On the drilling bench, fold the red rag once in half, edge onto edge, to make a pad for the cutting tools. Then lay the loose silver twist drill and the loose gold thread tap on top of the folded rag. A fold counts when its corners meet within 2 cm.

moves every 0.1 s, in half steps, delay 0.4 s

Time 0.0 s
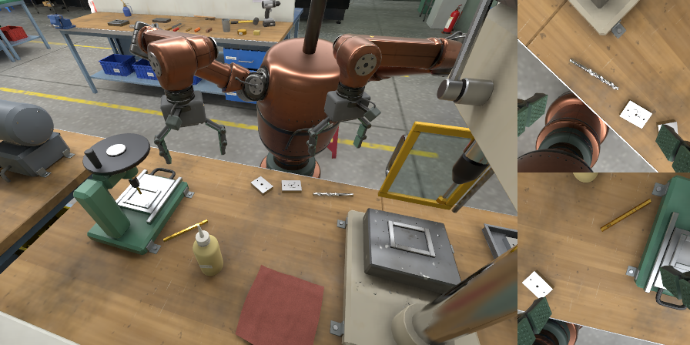C545 R458614382500600500403500476138e417563461 L560619394500600500403500476138e642565428

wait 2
R500500500500498500500
R502502499499496498500
R503506495499494496500e492514497
R506508492498490494500e489520493
R508512488498486491500e488526489 L501498502
R511514485497484490500e488526489
R517516483497480490500e488532484
R523516480494478490500e489532481
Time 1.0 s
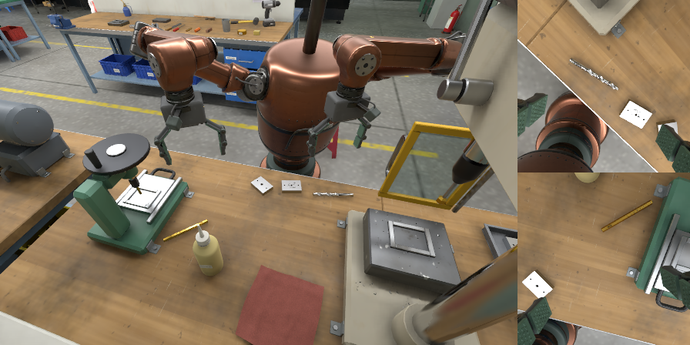C545 R459615382502600499404501473138e416564460 L560620394500600500403500476138e642565428

R530518477494474490500e491534474
R536516474494470490500e494532471
R543516474494468490500
R549516471492466491500
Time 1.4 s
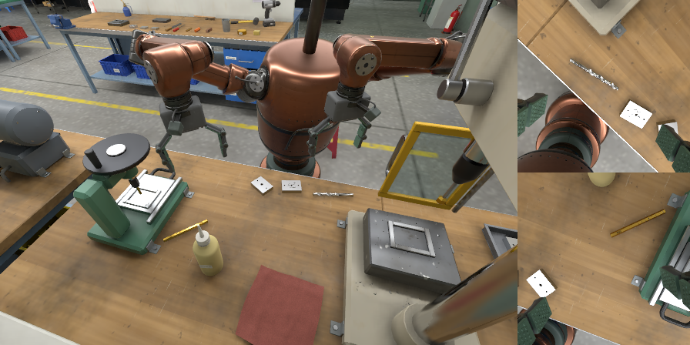C545 R460617379507600498407506464138e415568459 L560619394500600500403500476138e642565428

R555512472492464491500e506524458
R559510473492464494500e509518455
R564504474490462495500e513512454
R567504474490462498500e518506453
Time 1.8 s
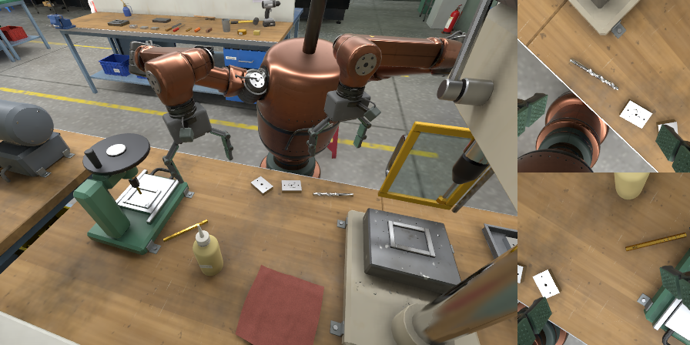C545 R466620375514599497415510448138e413574453 L560619394500600500403500476138e642565428

R563500478490464498500e519502457
R560496480490466501500e520496462
R555494484490468501500e520494465
R552494487491470502500e521488469
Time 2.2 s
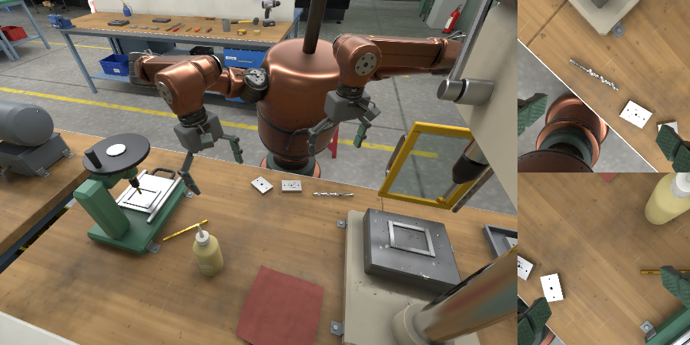C545 R476622370519598496430511430138e415578445 L560619394500600500403500476138e642565428

R545494488491474502500e519490473
R538492492493478504500e517490477
R529492494494484502500e514492483
R523494496496488501500e511492488
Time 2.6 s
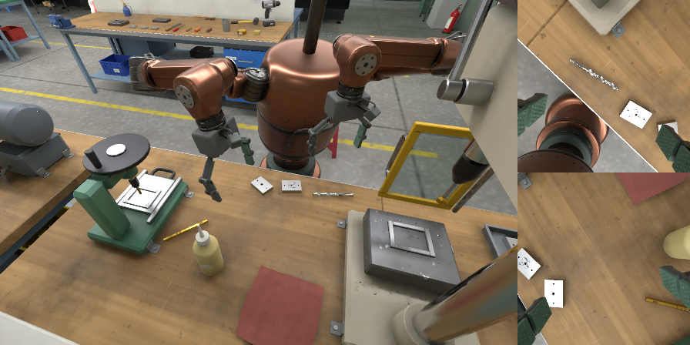C545 R487622366520598494447506415138e419578437 L560619394500600500403500476138e642565428

R514496498497492500500e505494496
R507498499
hold
hold
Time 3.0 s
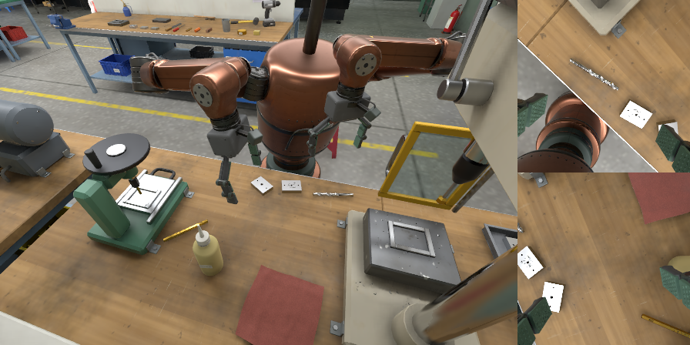C545 R495621364519598493460501408138e422576432 L560619394500600500403500476138e642565428

hold
R503504492500500500460
R507510478500500500460
R516522454500500500460
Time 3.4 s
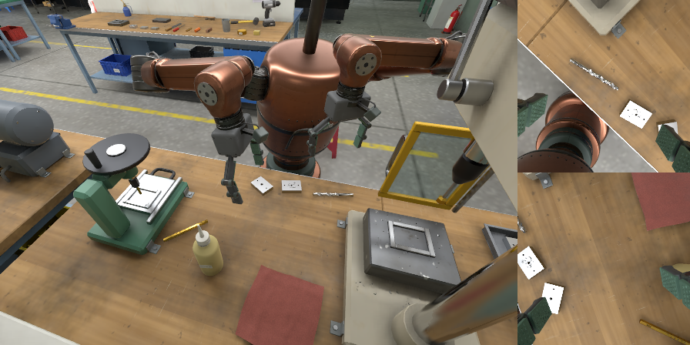C545 R496621364520598493463500407138e423575432 L560619394500600500403500476138e642565428

R522534431500500500460
R530544409498500501460
R534550395498500501460
R537552387498500501460
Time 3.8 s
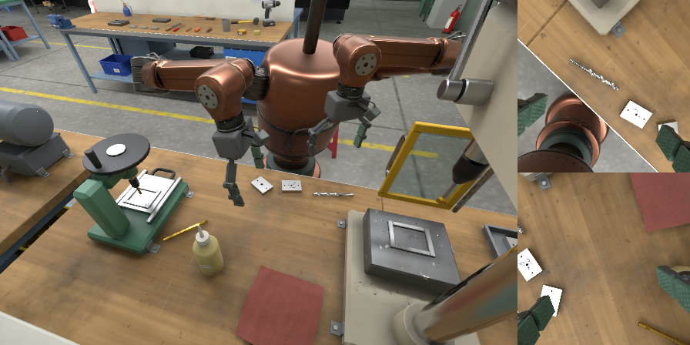C545 R497622361520598493464500407128e424576430 L560619394500600500403500476138e642565428

R537554387e573526422
R536554385e577528426
R536554385e583526431
R536554385
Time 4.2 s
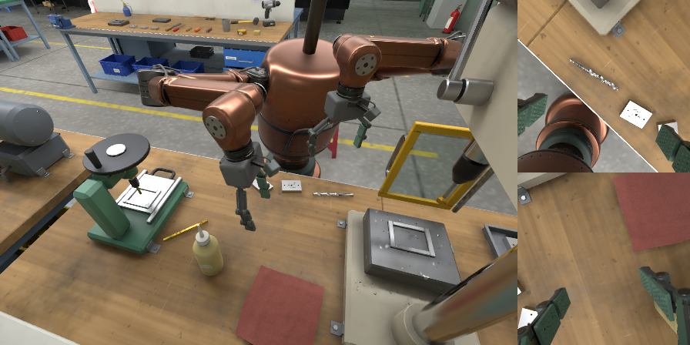C545 R502630345519598493464501407092e431579419 L560619394500600500403500476138e642565428

R536554385
R536554388
R535554393
R528558416
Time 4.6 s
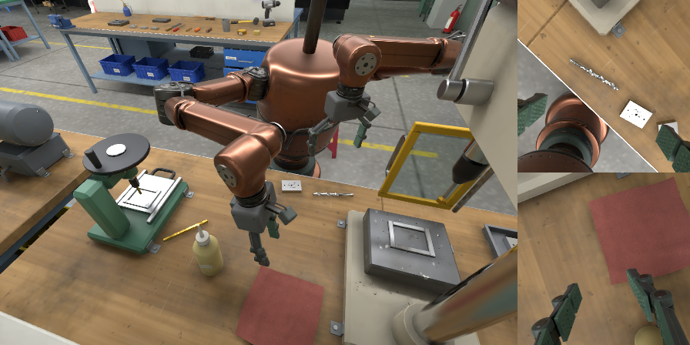C545 R509640324519598494464501407066e446585404 L560619394500600500403500476138e642565428

R519562442
R508556469
R502542487
R500522497
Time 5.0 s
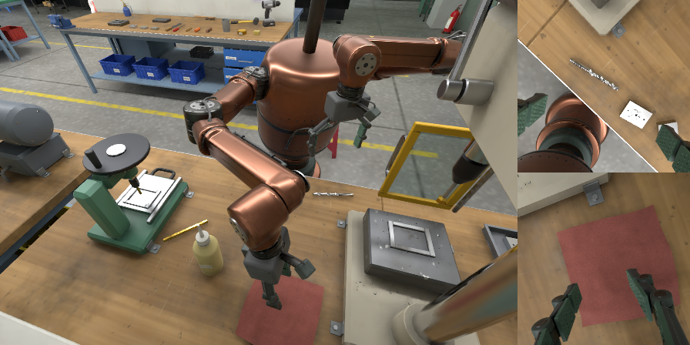C545 R516651302519598494464502407066e472594390 L560620394500600500403500476138e642565428

hold
hold
hold
R500500500
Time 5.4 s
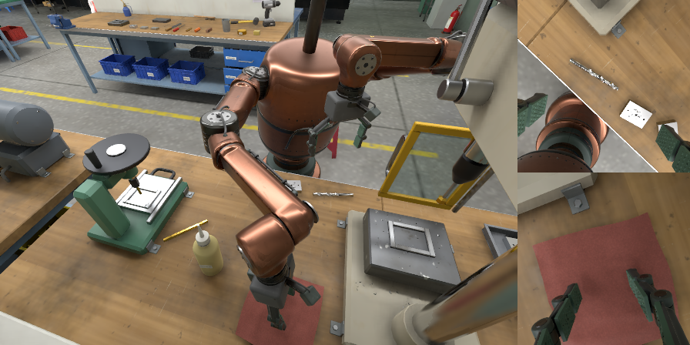C545 R517660299519598493464501407066e477598389 L560619394500600500403500476138e642565428

R502502499
R502504499
R502508496
R502510496500498500500
R502510496
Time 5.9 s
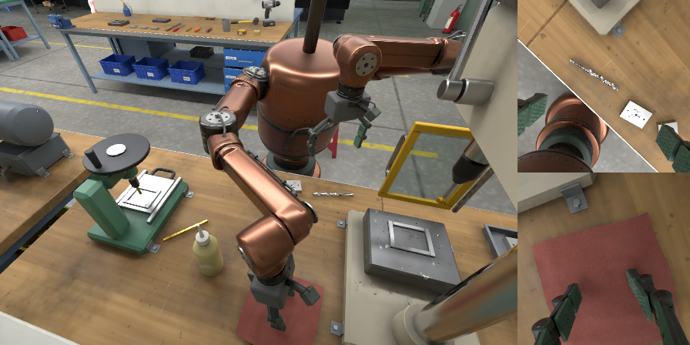C545 R517660298519598493464500407066e476598389 L560619394500600500403500476138e642565428

R502510499
R500512500
R500512500
R500512500e496502501
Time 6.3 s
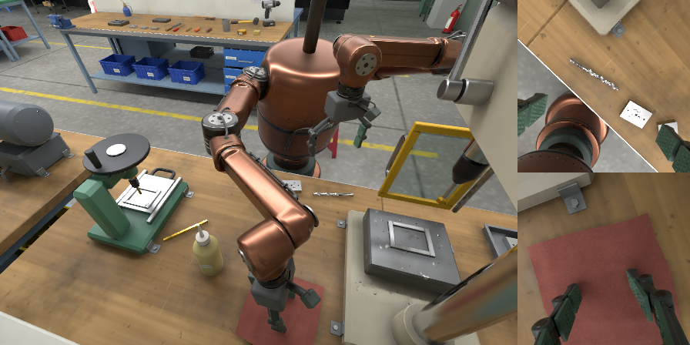C545 R517662298519598493464500407066e478599388 L560619394500600500403500476138e642565428

R501512502e494496502
R500498503e500502497
hold
hold
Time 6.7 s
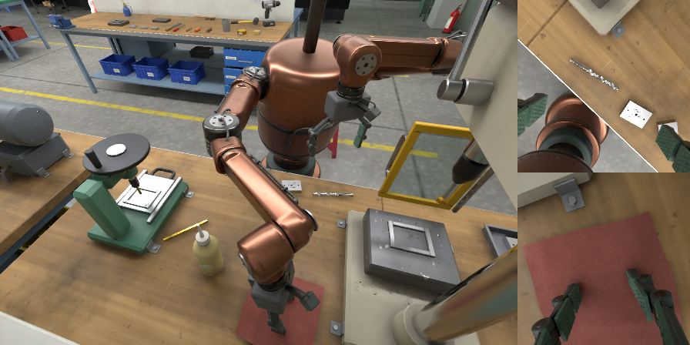C545 R517664297519598493464500407066e478600388 L560619394500600500403500476138e642565428

R500500500
hold
hold
R501502502
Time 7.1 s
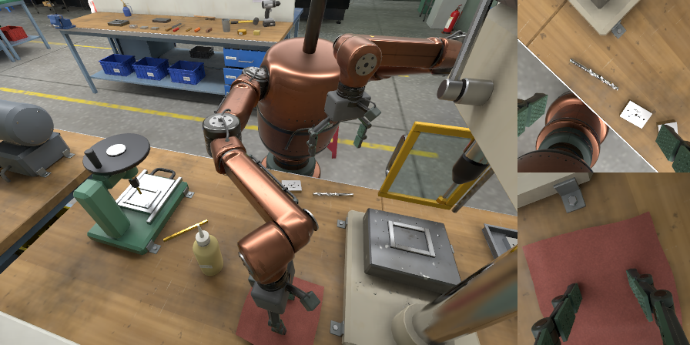C545 R517664297519598493464500407066e478601388 L560619394500600500403500476138e642565428

R501506502
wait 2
R501510502500500500490
R501512502500500500490
R498512501500500500490
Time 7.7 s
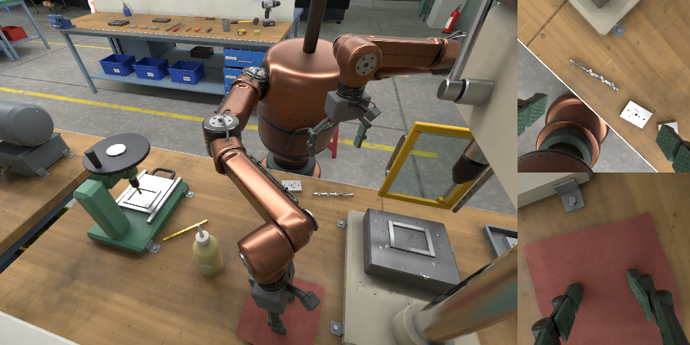C545 R517664297519598493464500407066e478601388 L560619394500600500403500476138e642565428

R497514500500500500490
R497514500500500500490
R498514501500500500490
R500514500500500500490
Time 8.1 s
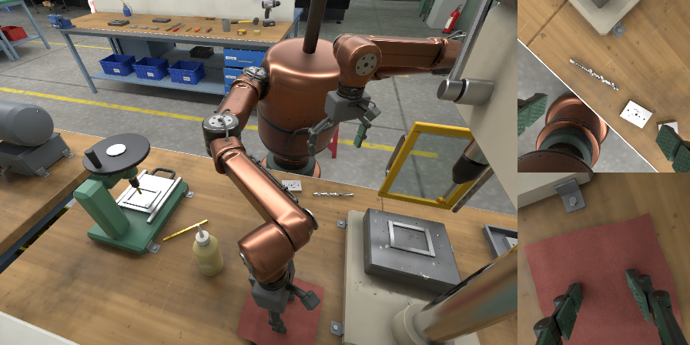C545 R517664298519598492464500407060e478601388 L560619394500600500403500476138e642565428

R499514498500500500490
R499514498501500502490
R497514500501500502490
R498514501501500502490
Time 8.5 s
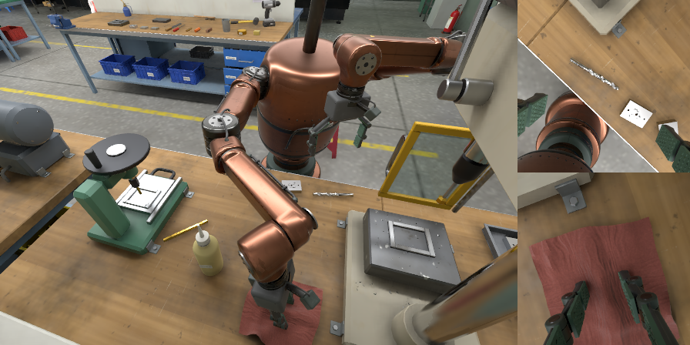C545 R517664298519598492465500406043e478601388 L560619394500600500403500476138e642565428

R498514501500500500490
R498514501500500500490
R498512501500500500492
R498512501500500500491
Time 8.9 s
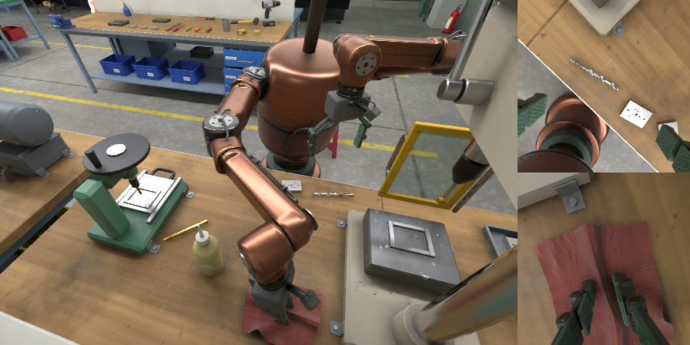C545 R517664297519598492465500406024e478601388 L560619394500600500403500476138e642565428

R497510500
hold
hold
hold
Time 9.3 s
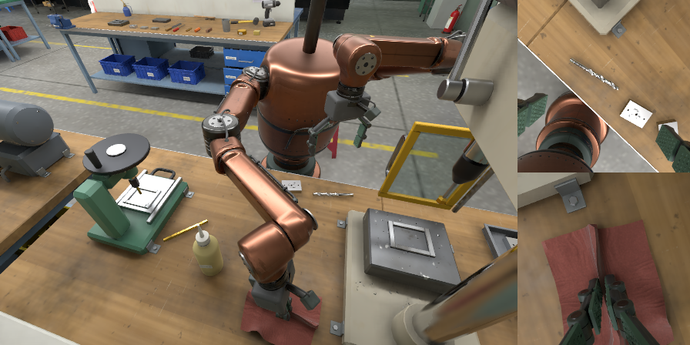C545 R517664298519598492465499406006e477601388 L560619394500600500403500476138e642565428

R498500501
R498486501
R500460500
R500432500
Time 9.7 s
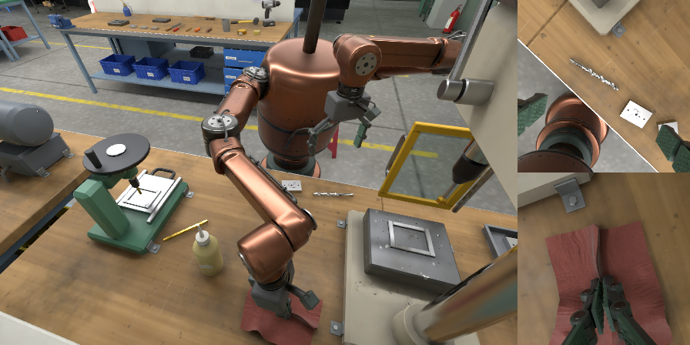C545 R517664297520598492465499406002e477601388 L560619394500600500403500476138e642565428

R500412500
R500410503
R502420509e510454502
R506442516e494464505
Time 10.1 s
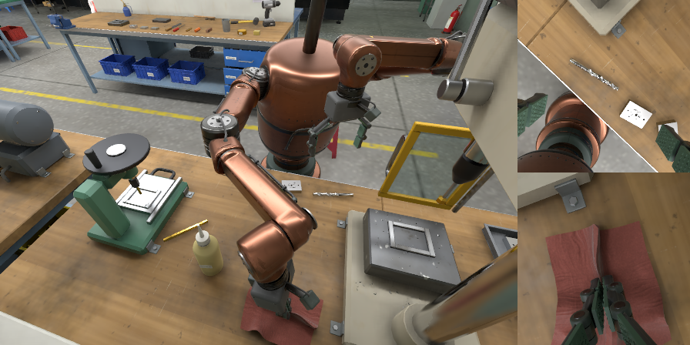C545 R517662297519598492465500406002e477600388 L560620394500600500403500476138e642565428

R511484528
R513528536
R515556545
R516556549502500499500
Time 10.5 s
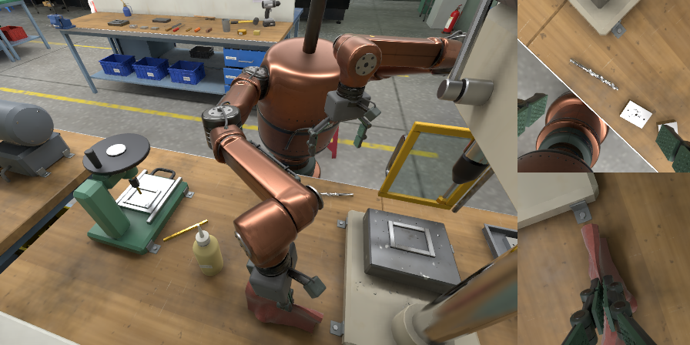C545 R517647298520598492465499406002e479593389 L560619394500600500403500476138e642565428

R520546554
R521542556
R521540556
R519538552
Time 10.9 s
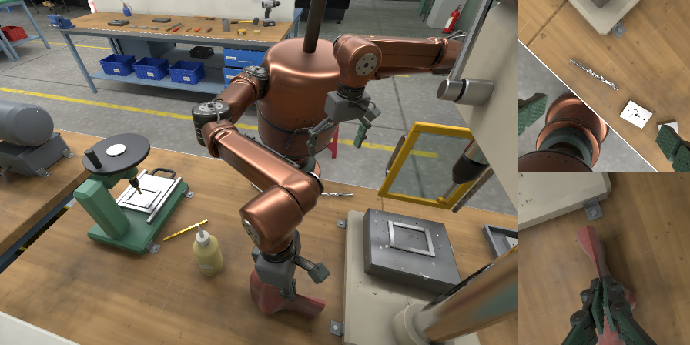C545 R519649303519598492465499407002e471593391 L560620394500600500403500476138e642565428

R516528544
R512520532502500499512
R508510522
R505506515500500500524e494494502
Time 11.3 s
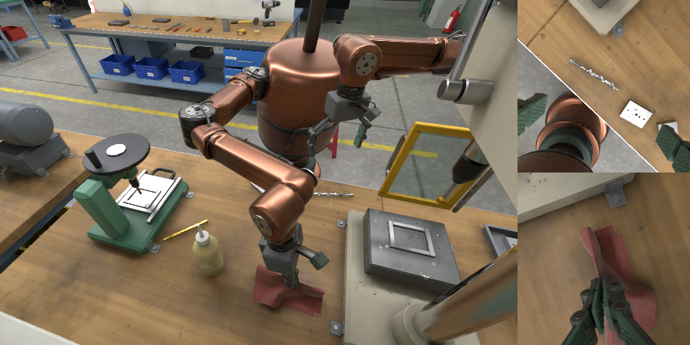C545 R523657313519598492464499407002e461596394 L560619394500600500403500476138e642565428

R505500515500500500500
R507500520
R511502528
R512504529
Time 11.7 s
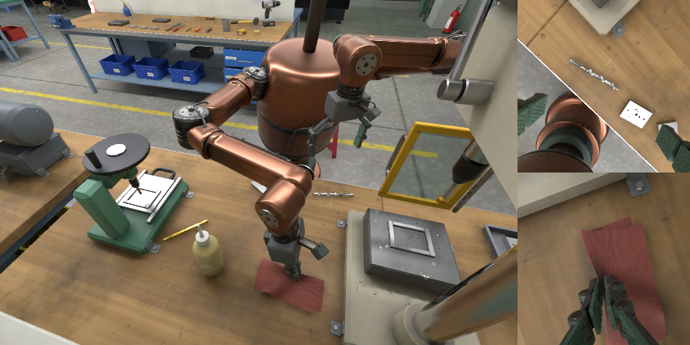C545 R526661320519598492464500407010e457598396 L560619394500600500403500476138e642565428

R512508529
R509510526
R507510518
R502502509
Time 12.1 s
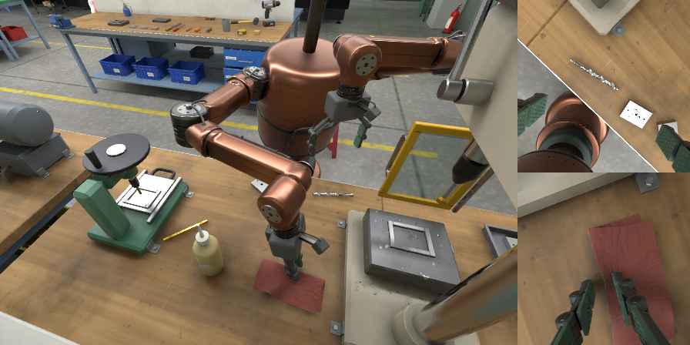C545 R527662323519598492464499407028e455596397 L560619394500600500403500476138e642565428

R498484501
R492462499500500500540
R480428498500500500540
R469404498500500500540
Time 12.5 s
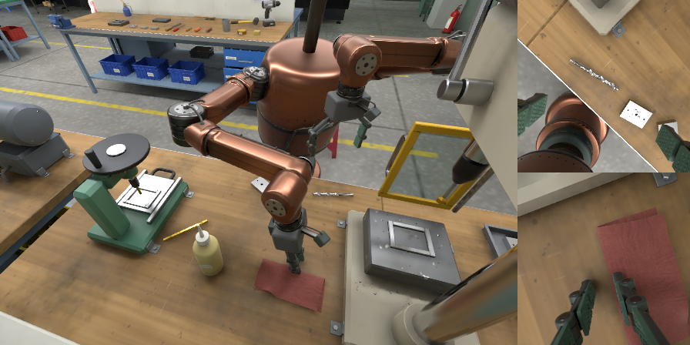C545 R528663328519598492464499407028e453597398 L560619394500600500403500476138e642565428

R461392497501500502540e490452513
R462400496501500502540e493452514
R473434497501500502540e497472508
R487470500500500500540e497486505
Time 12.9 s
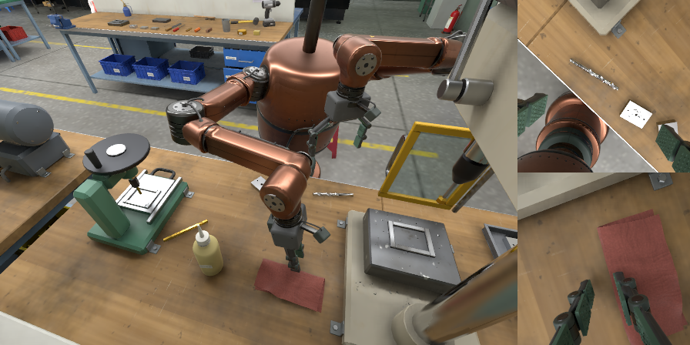C545 R527658328519598492464499407035e453595398 L560619394500600500403500476138e642565428

R497496503500500500540
R500500500500500500532
hold
hold
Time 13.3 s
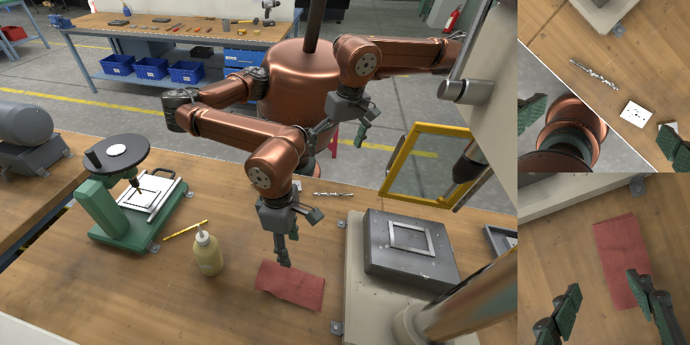C545 R521640327519598492464499407069e451587401 L560619394500600500403500476138e642565428

hold
R506500510500498500460 L498498510
R515502521501496502460 L495498522
R530506541501494504460 L491500542
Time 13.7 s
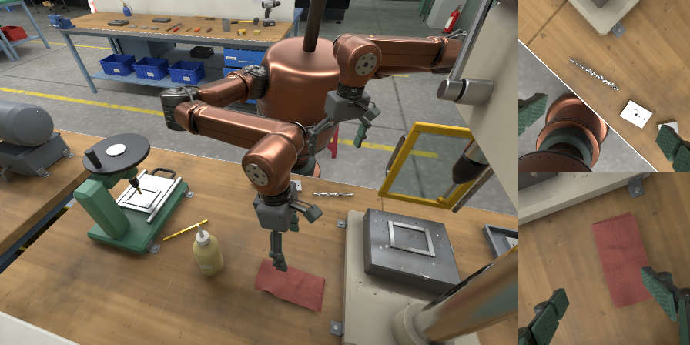C545 R520640327519598492464500407105e451586401 L560619394500600500403500476138e642565429

R542508559502492506460 L485500563
R556512578501490507460 L479498584
R566514589501488507460 L475498600
R572518596502486509463 L472498608
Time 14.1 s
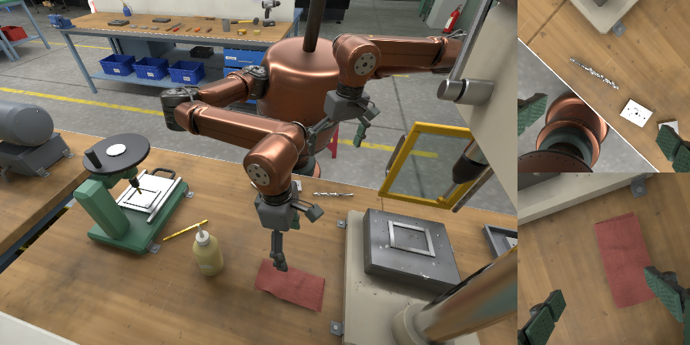C545 R521640328519598493465500406105e451587401 L560619396500600500403500476138e642564429

R573518598502486509500e524494488 L473500613
R575518599505486509500e531494484 L473498613
R572516599504486507500e535494483 L473500613
R572516599504486507500e541496480 L473498613
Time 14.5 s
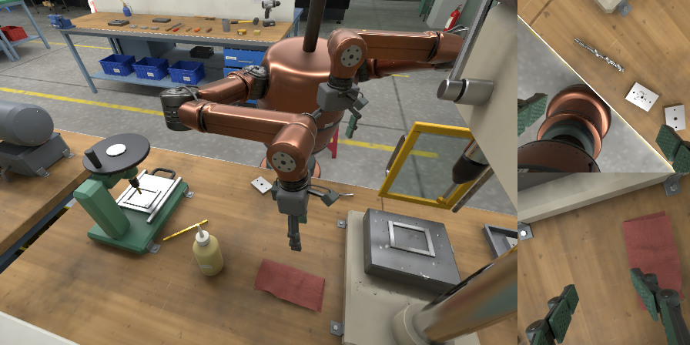C545 R530642340515599494471499404070e451586401 L556619409500600499403500476138e643562430

R572516599502486509500e550494478 L472500611
R573518601502486509500 L475500600
R573518598505486509500 L481500582
R572518596504486507500 L485498560
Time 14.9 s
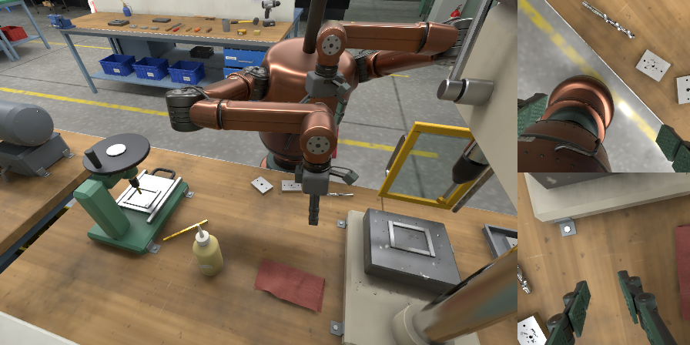C545 R544646358510599497479499402042e456586398 L551619429500600499403500476138e641557432

R567520590504488507500 L490498538
R554530575502490506500 L496500520
R538542554501492504500 L498500507
R522544529501496502500
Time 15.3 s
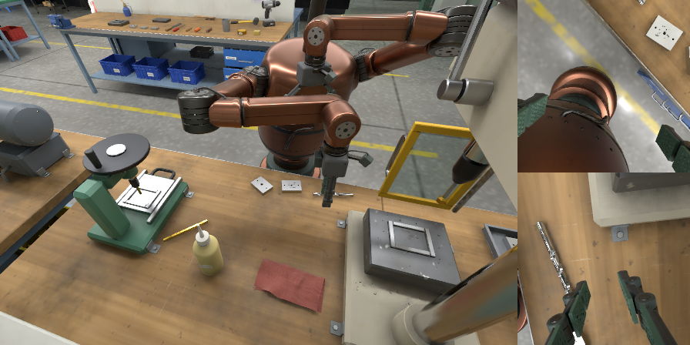C545 R557649376505600498488499401042e466585394 L547620447500600499403500476138e635551434

R508536512
R501518502
hold
R500500500
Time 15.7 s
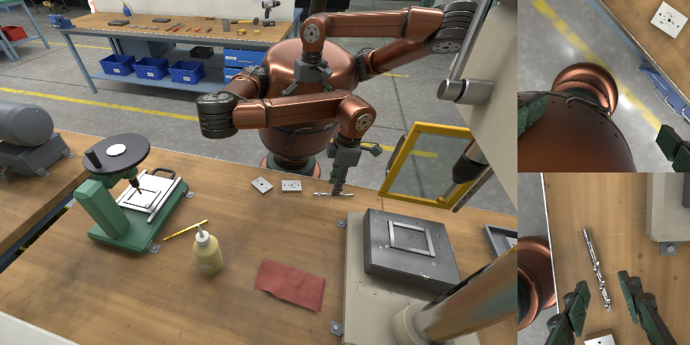C545 R567654390500600500495500400042e477586390 L546619452500600500403500476138e633549435

R500500500
hold
R500500500500500500492
R500506500
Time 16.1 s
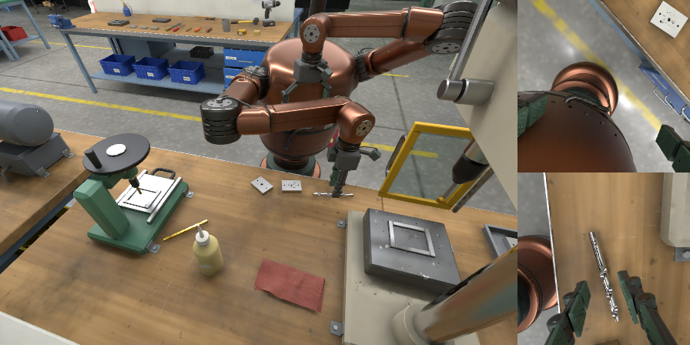C545 R568659392500600500495500400042e479589389 L546619452500600500403500476138e633550435

R502512499e503498500
R503522500e504504499
R504524499500498500500
R502526499
R502520496500498500466
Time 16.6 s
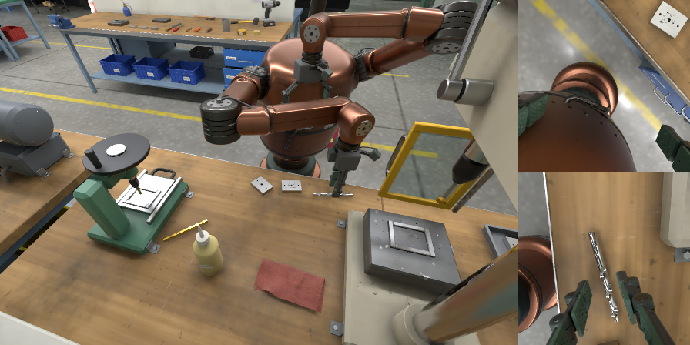C545 R568659391500600500495500400035e478589389 L546619452500600500403500476138e633550435

R502514499
hold
R500504503
hold
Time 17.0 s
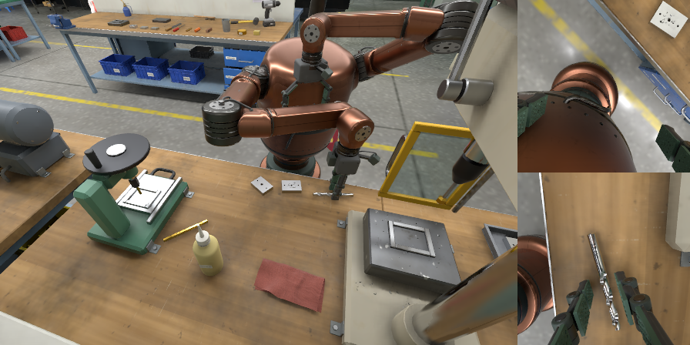C545 R569663391500600500496500400034e479591389 L546619452500600500403500476138e633549435

hold
R498502501
hold
hold
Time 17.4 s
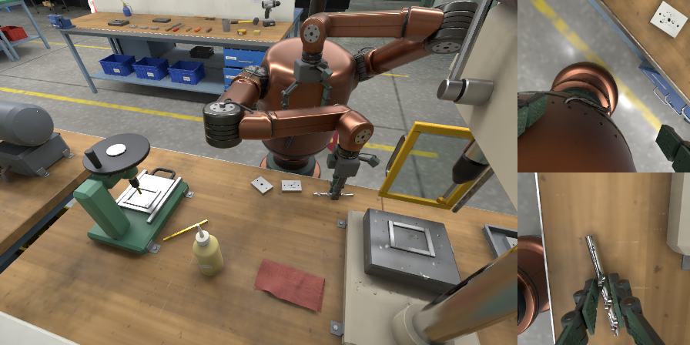C545 R569665391500600500496500400014e479592389 L546619452500600500403500476138e633549435

R498492501
R498480501
R499458498
R496442495
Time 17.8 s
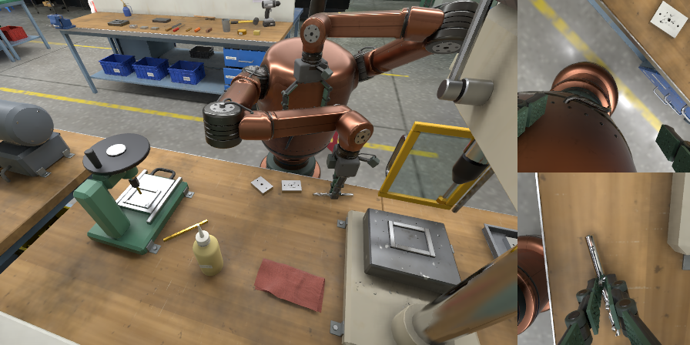C545 R569665391500600500496500400011e479592389 L546619452500600500403500476138e633549435

R488434486500502500500
R475440474500504500500
R457456456500512500500
R438472437500518500500
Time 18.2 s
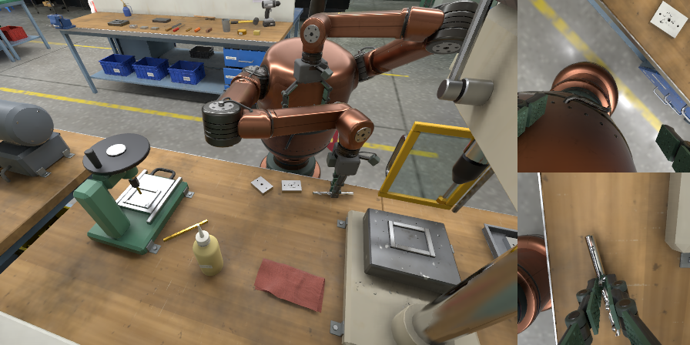C545 R569662391500600500496500400011e479590389 L546619452500600500403500476138e633549435

R429488421500520500500
R428494409500518500500
R429498402498516501500e458498515
R433498397498514501500 Le498496504
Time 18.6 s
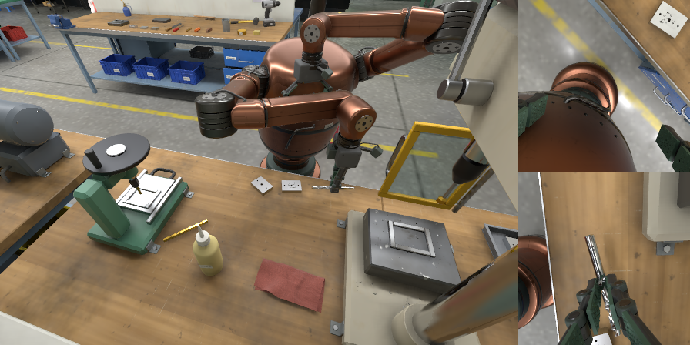C545 R565651387500600500493500400011e475585391 L546619452500600500403500476138e633549435

R437498396498512501500
R440498393498510501500
R443500393498510501500
R444500392498508501500
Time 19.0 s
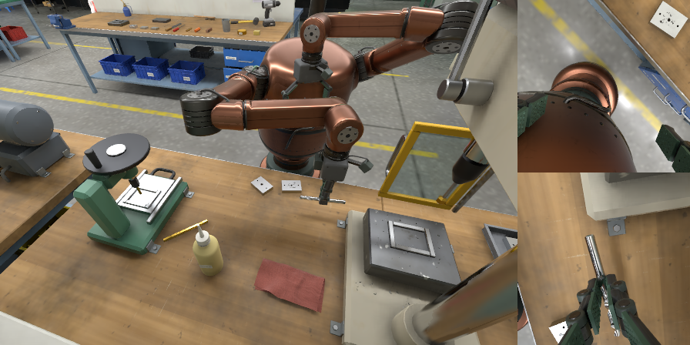C545 R552650371501600501482501402010e465586394 L546619452500600500403500476138e633549435

R444500392498508501500
R446500391497508500500
R447498390497508500500
R449500391497508500500e538504486
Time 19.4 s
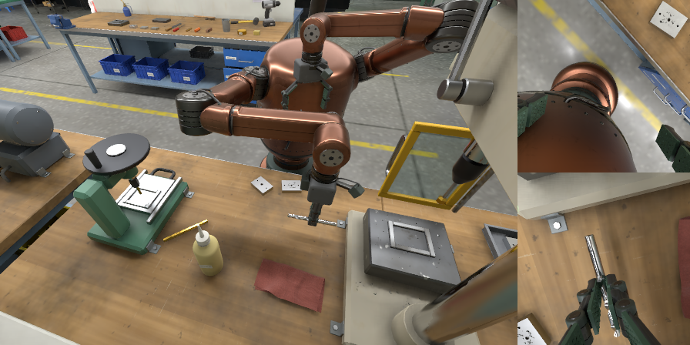C545 R541650352500600501475501403010e462587395 L545619452500600500403500476138e633549435

R452502401497508503500e545504485
R459506412497510503500
R467520431
R477536449
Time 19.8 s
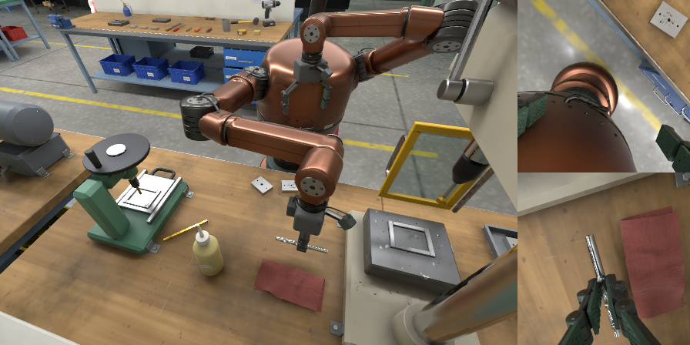C545 R530650332501600501470502405010e465589393 L545619452500600500403500476138e633549435

R487550469
R494554484
R498550494
R500538497499500498516
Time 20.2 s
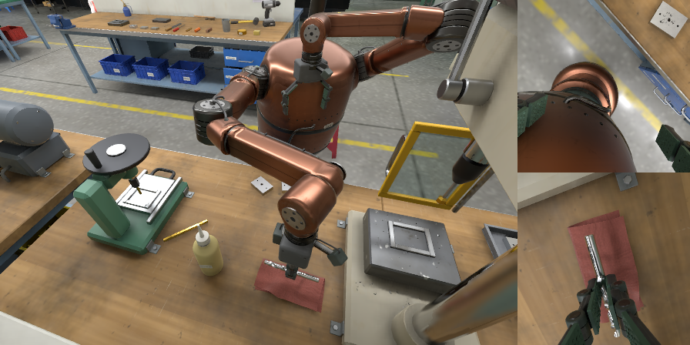C545 R522651315500600501465501406010e474591390 L546619452500600500403500476138e633549435

hold
R501506502
hold
R501500502
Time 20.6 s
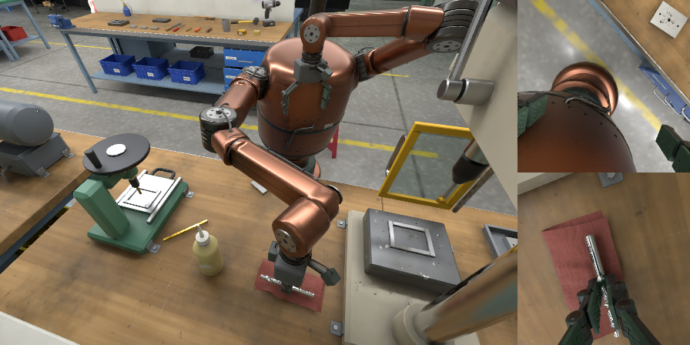C545 R520661311500600501465500406010e477596389 L546619452500600500403500476138e633549435

hold
hold
hold
hold
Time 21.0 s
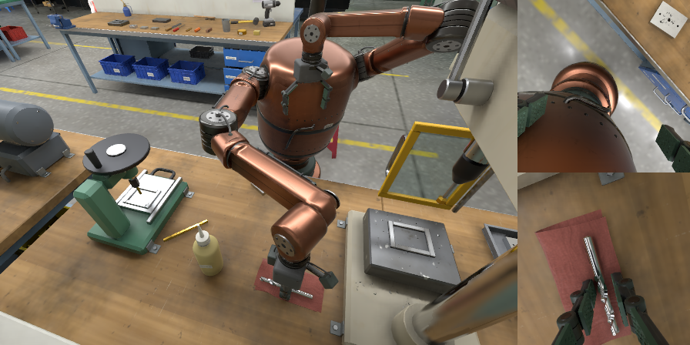C545 R520664311500600500465500406026e476598389 L546619452500600500403500476138e633549435

R500490500
R501476502
R500452506
R495434515500500500516e485462507
R483432538498494501500
R472444563500486500500
R462468591500480500500
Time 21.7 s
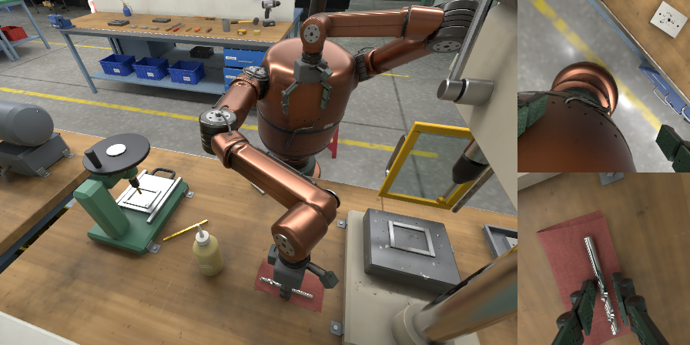C545 R520662311500600500465501406026e476597389 L546620452500600500403500476138e633549435

R455486604503478500500
R453498614503478500500e391482557
R451500615503478500500
R450500617503478500500
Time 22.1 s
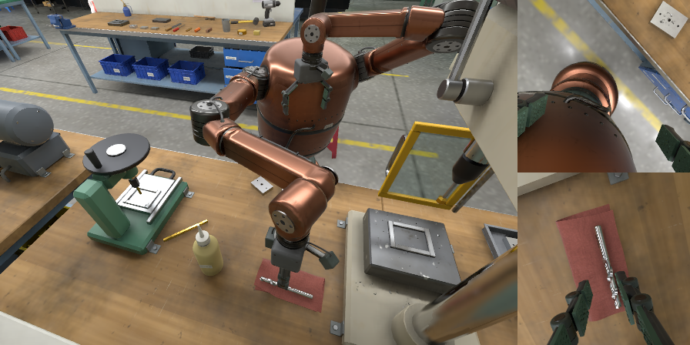C545 R518651317500600499468499405040e469591392 L546619452500600500403500476138e633549435

R449500615503476500500
R442500610503474500500
R433500603503472500500
R419500593503470500500
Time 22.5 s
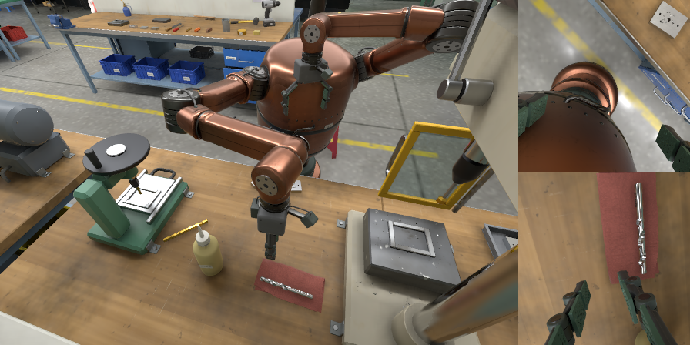C545 R510649336500600499481499402042e449587402 L546620452500600500403500476138e633549435

R407500579503468500500
R394500554503466500500
R384500531502466499500
R380500505503466500500
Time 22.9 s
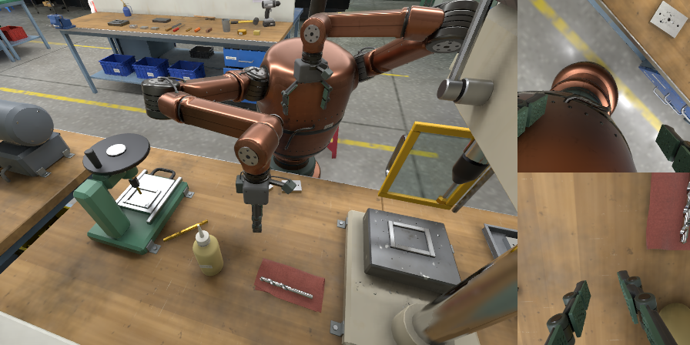C545 R498649358500600499499499400042e429584420 L546619452500600500403500476138e633549435

R381500484501468502500
R383500468501470502500
R385500461500470500500
R394502462500470500500
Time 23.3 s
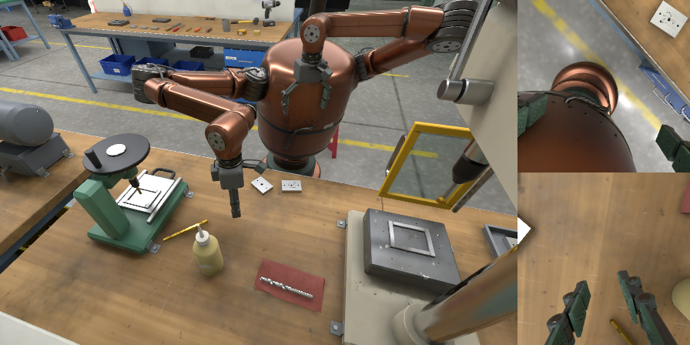C545 R479650367500600499520499402042e418581436 L546619452500600500403500476138e633549435

R405506466498472501500
R428526475498480501500
R452544481
R475548492
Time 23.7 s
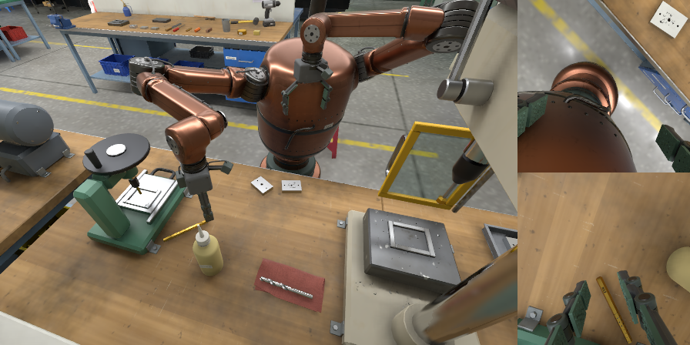C545 R460650362500600500536500407042e416581440 L546619452500600500403500476138e633549435

R490538495
hold
R501506502
R501500502
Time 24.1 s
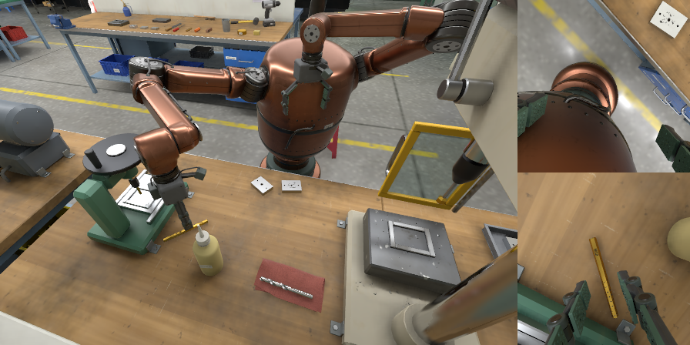C545 R445654357501600500548500413042e415581441 L545619452500600500403500476138e633549435

hold
hold
R501506502501500502492
R501512502
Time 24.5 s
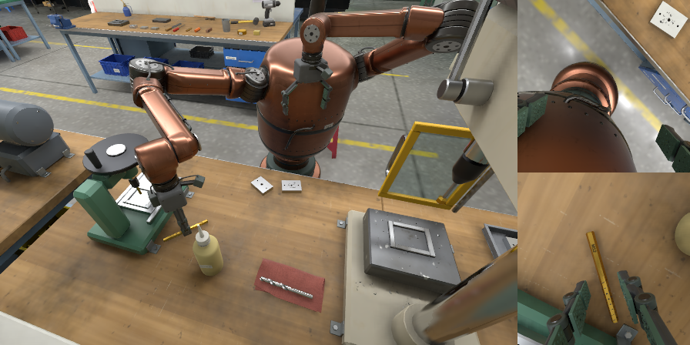C545 R444659356501600500549499413042e415582441 L545619452500600500403500476138e633549435

R500522500e503498495
R500526500498498501500
R500524500
R501518502500498500466
R500512500
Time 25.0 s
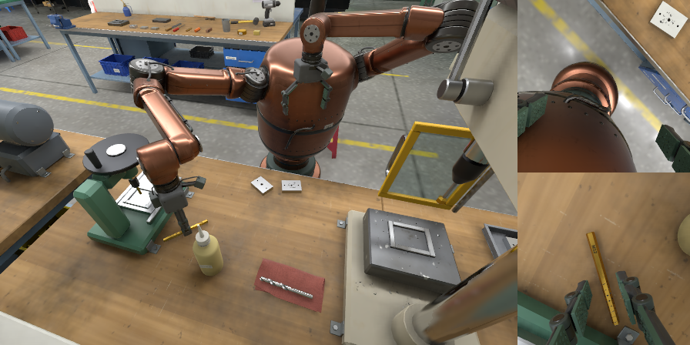C545 R444660356500600500548500413035e415583441 L545619452500600500403500476138e633549435

R500508500
hold
R500502503
hold
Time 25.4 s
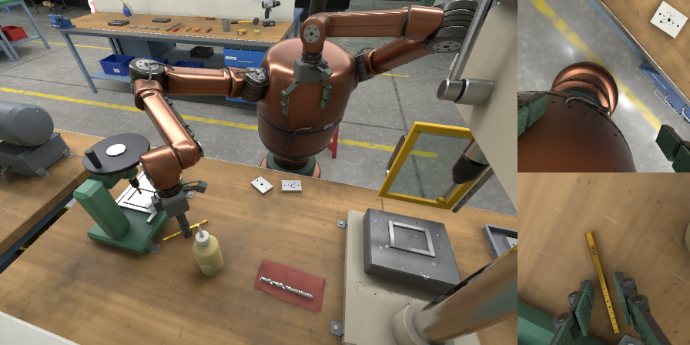C545 R444664356500600500549500413027e415583440 L545619452500600500403500476138e633549435

hold
R501492502
R501478502
R503456500
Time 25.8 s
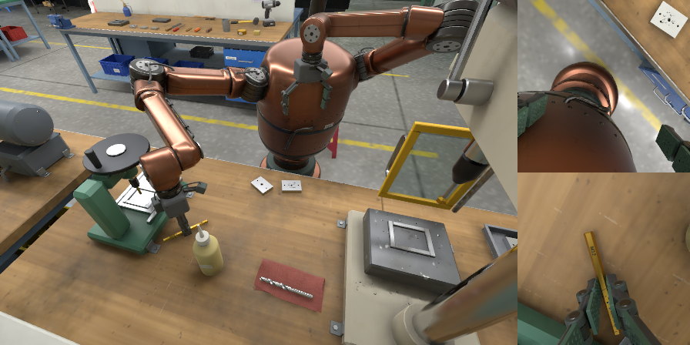C545 R444665356500600500549500413011e416583440 L546619452500600500403500476138e633549435

R508438501
R521434503
R537440503500504500500
R559458505500514500500
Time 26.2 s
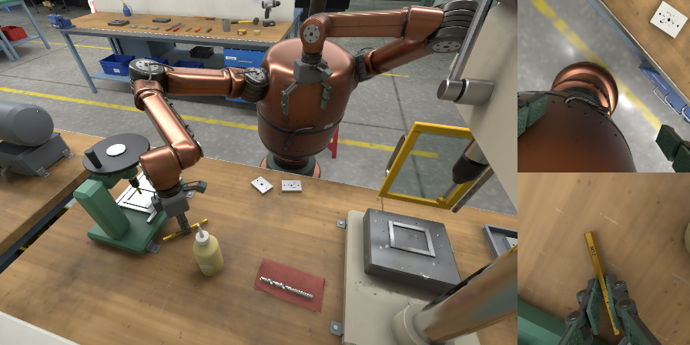C545 R444663356500600500549500413011e416583440 L545620452500600500403500476138e633549435

R578474505500526500500
R599488508501532502500
R614494507500534500500
R625498501500536500500e531506444
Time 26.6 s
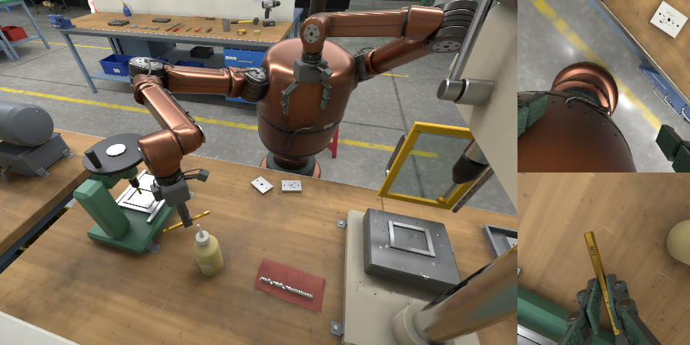C545 R448652357500600500548500412011e416581441 L545619452500600500403500476138e633549435

R627498494502536499500e541508434
R623498481502536499500e550508426
R619498467502536499500
R612500449499536498500
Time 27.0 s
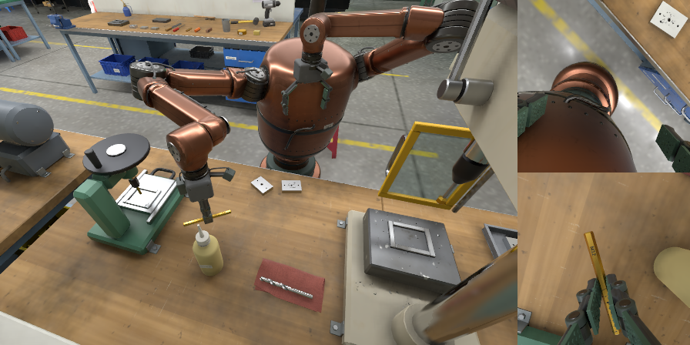C545 R466650358499600500530500405011e419582435 L545619452500600500403500476138e633549435

R606500436499536498500
R598500424497534500500
R593498415498532501500
R586498410498530501500e601512427
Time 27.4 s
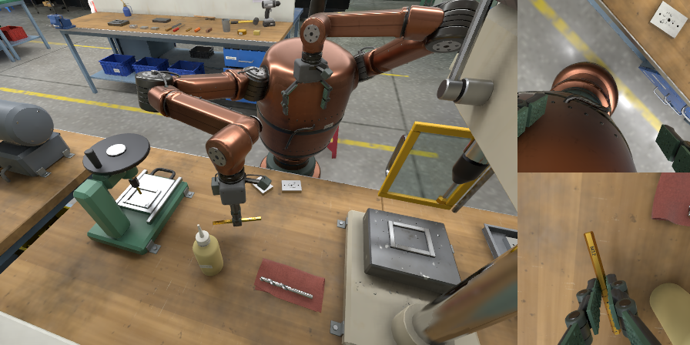C545 R489650354499600501508501400011e427583422 L545619452500600500403500476138e633549435

R581498407497530500500e606508433
R573502413497530500500e601508445
R564508424497530500500e593512455
R549520440497522500500
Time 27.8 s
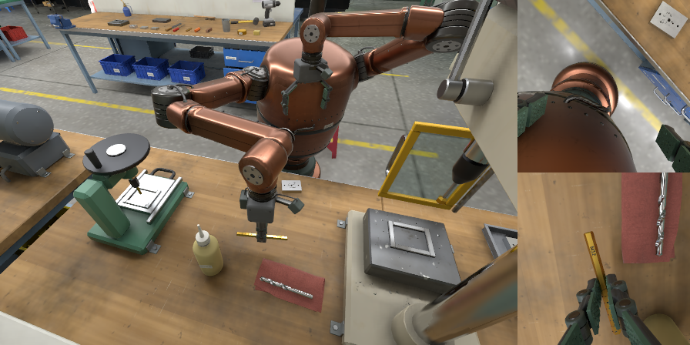C545 R506650339499600501486501401011e443587406 L545619452500600500403500476138e633549435

R535534454497512500500
R521548472
R511556485
R503550495
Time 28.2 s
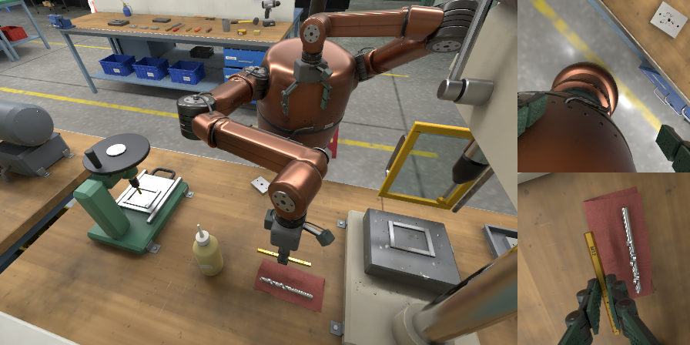C545 R520651324499600502468501405011e462589394 L546620452500600500403500476138e633549435

R500538497499500498515
R500520500
hold
hold
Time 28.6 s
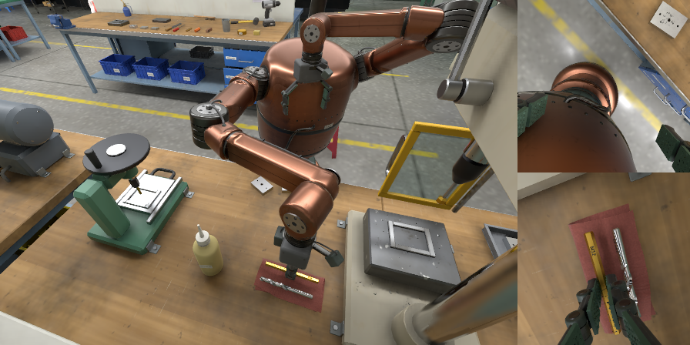C545 R524660319499600501465501406011e470594391 L546619452500600500403500476138e633549435

R498500501
hold
hold
hold
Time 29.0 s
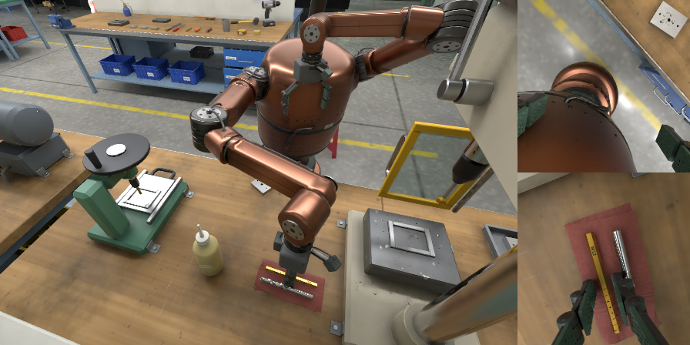C545 R524663319500600501465501406026e470596391 L546619452500600500403500476138e633549435

R500488500
R501476502
R501454504
R499438511500500500540e497464505
R497424521500500500540
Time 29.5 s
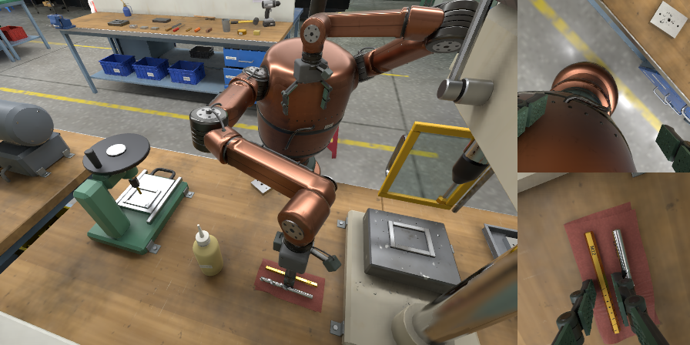C545 R523664319500600501465501406026e470596391 L546619452500600500403500476138e633549435

R495418534501500502540
R492414549501500502540
R490412562500500500540
R489420564500500500540
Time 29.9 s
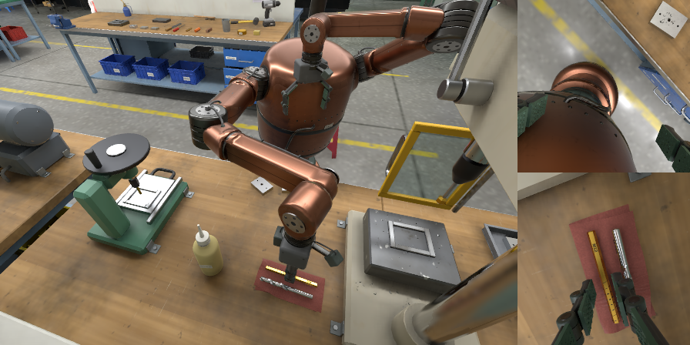C545 R523657320500600500465500406026e469593391 L546619452500600500403500476138e633549435

R491430557500500500535
R494450542
R497468527
R499484514
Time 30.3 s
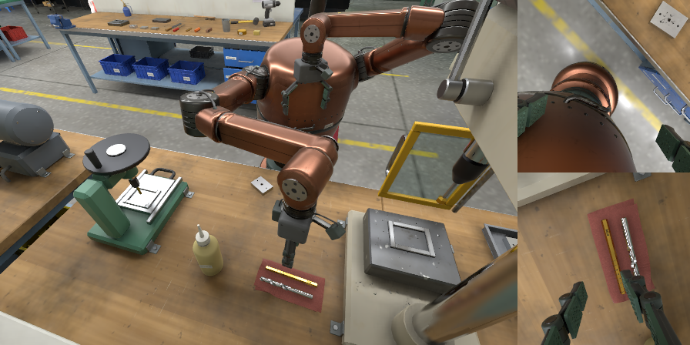C545 R522642327500600500465500406055e464585395 L546620452500600500403500476138e633549435

hold
hold
R500500500
hold
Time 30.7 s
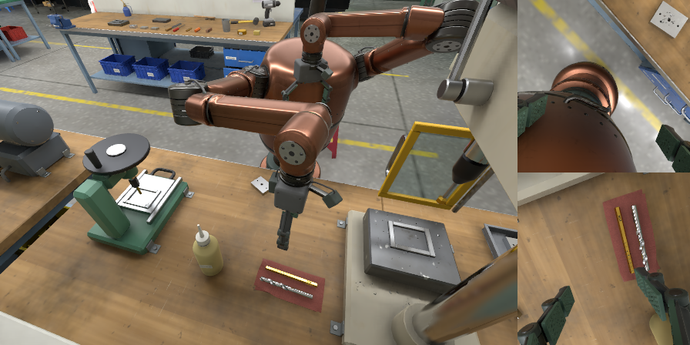C545 R521632336500600500465499406090e458581398 L546619452500600500403500476138e633549435

hold
hold
hold
hold
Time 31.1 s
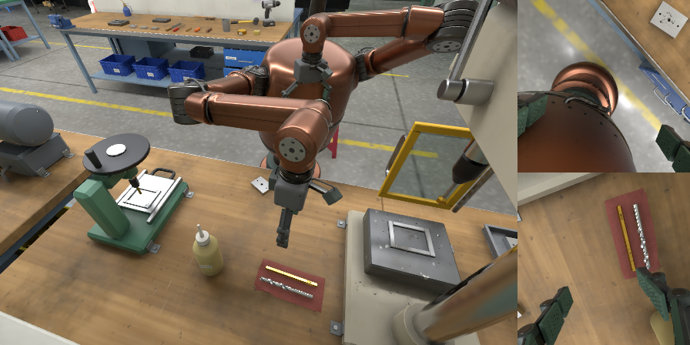C545 R521631336500600500465500406090e458581398 L546619452500600500403500476138e633549435

hold
hold
hold
hold
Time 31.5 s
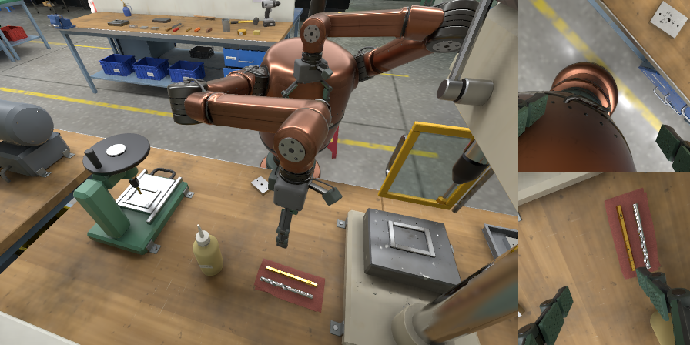C545 R521631336500600500465500406090e458581398 L546619452500600500403500476138e633549435

hold
hold
hold
hold
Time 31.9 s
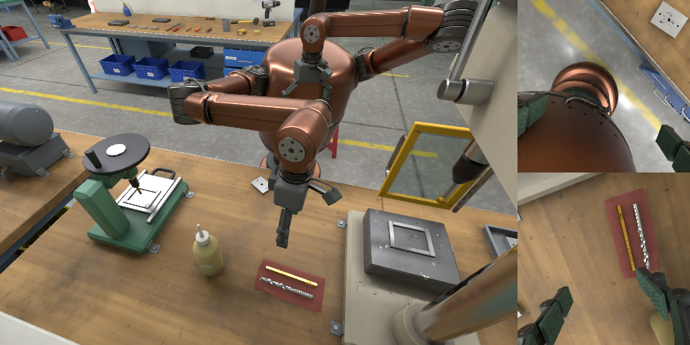C545 R521631336500600500465500406090e458581398 L545619452500600500403500476138e633549435

done
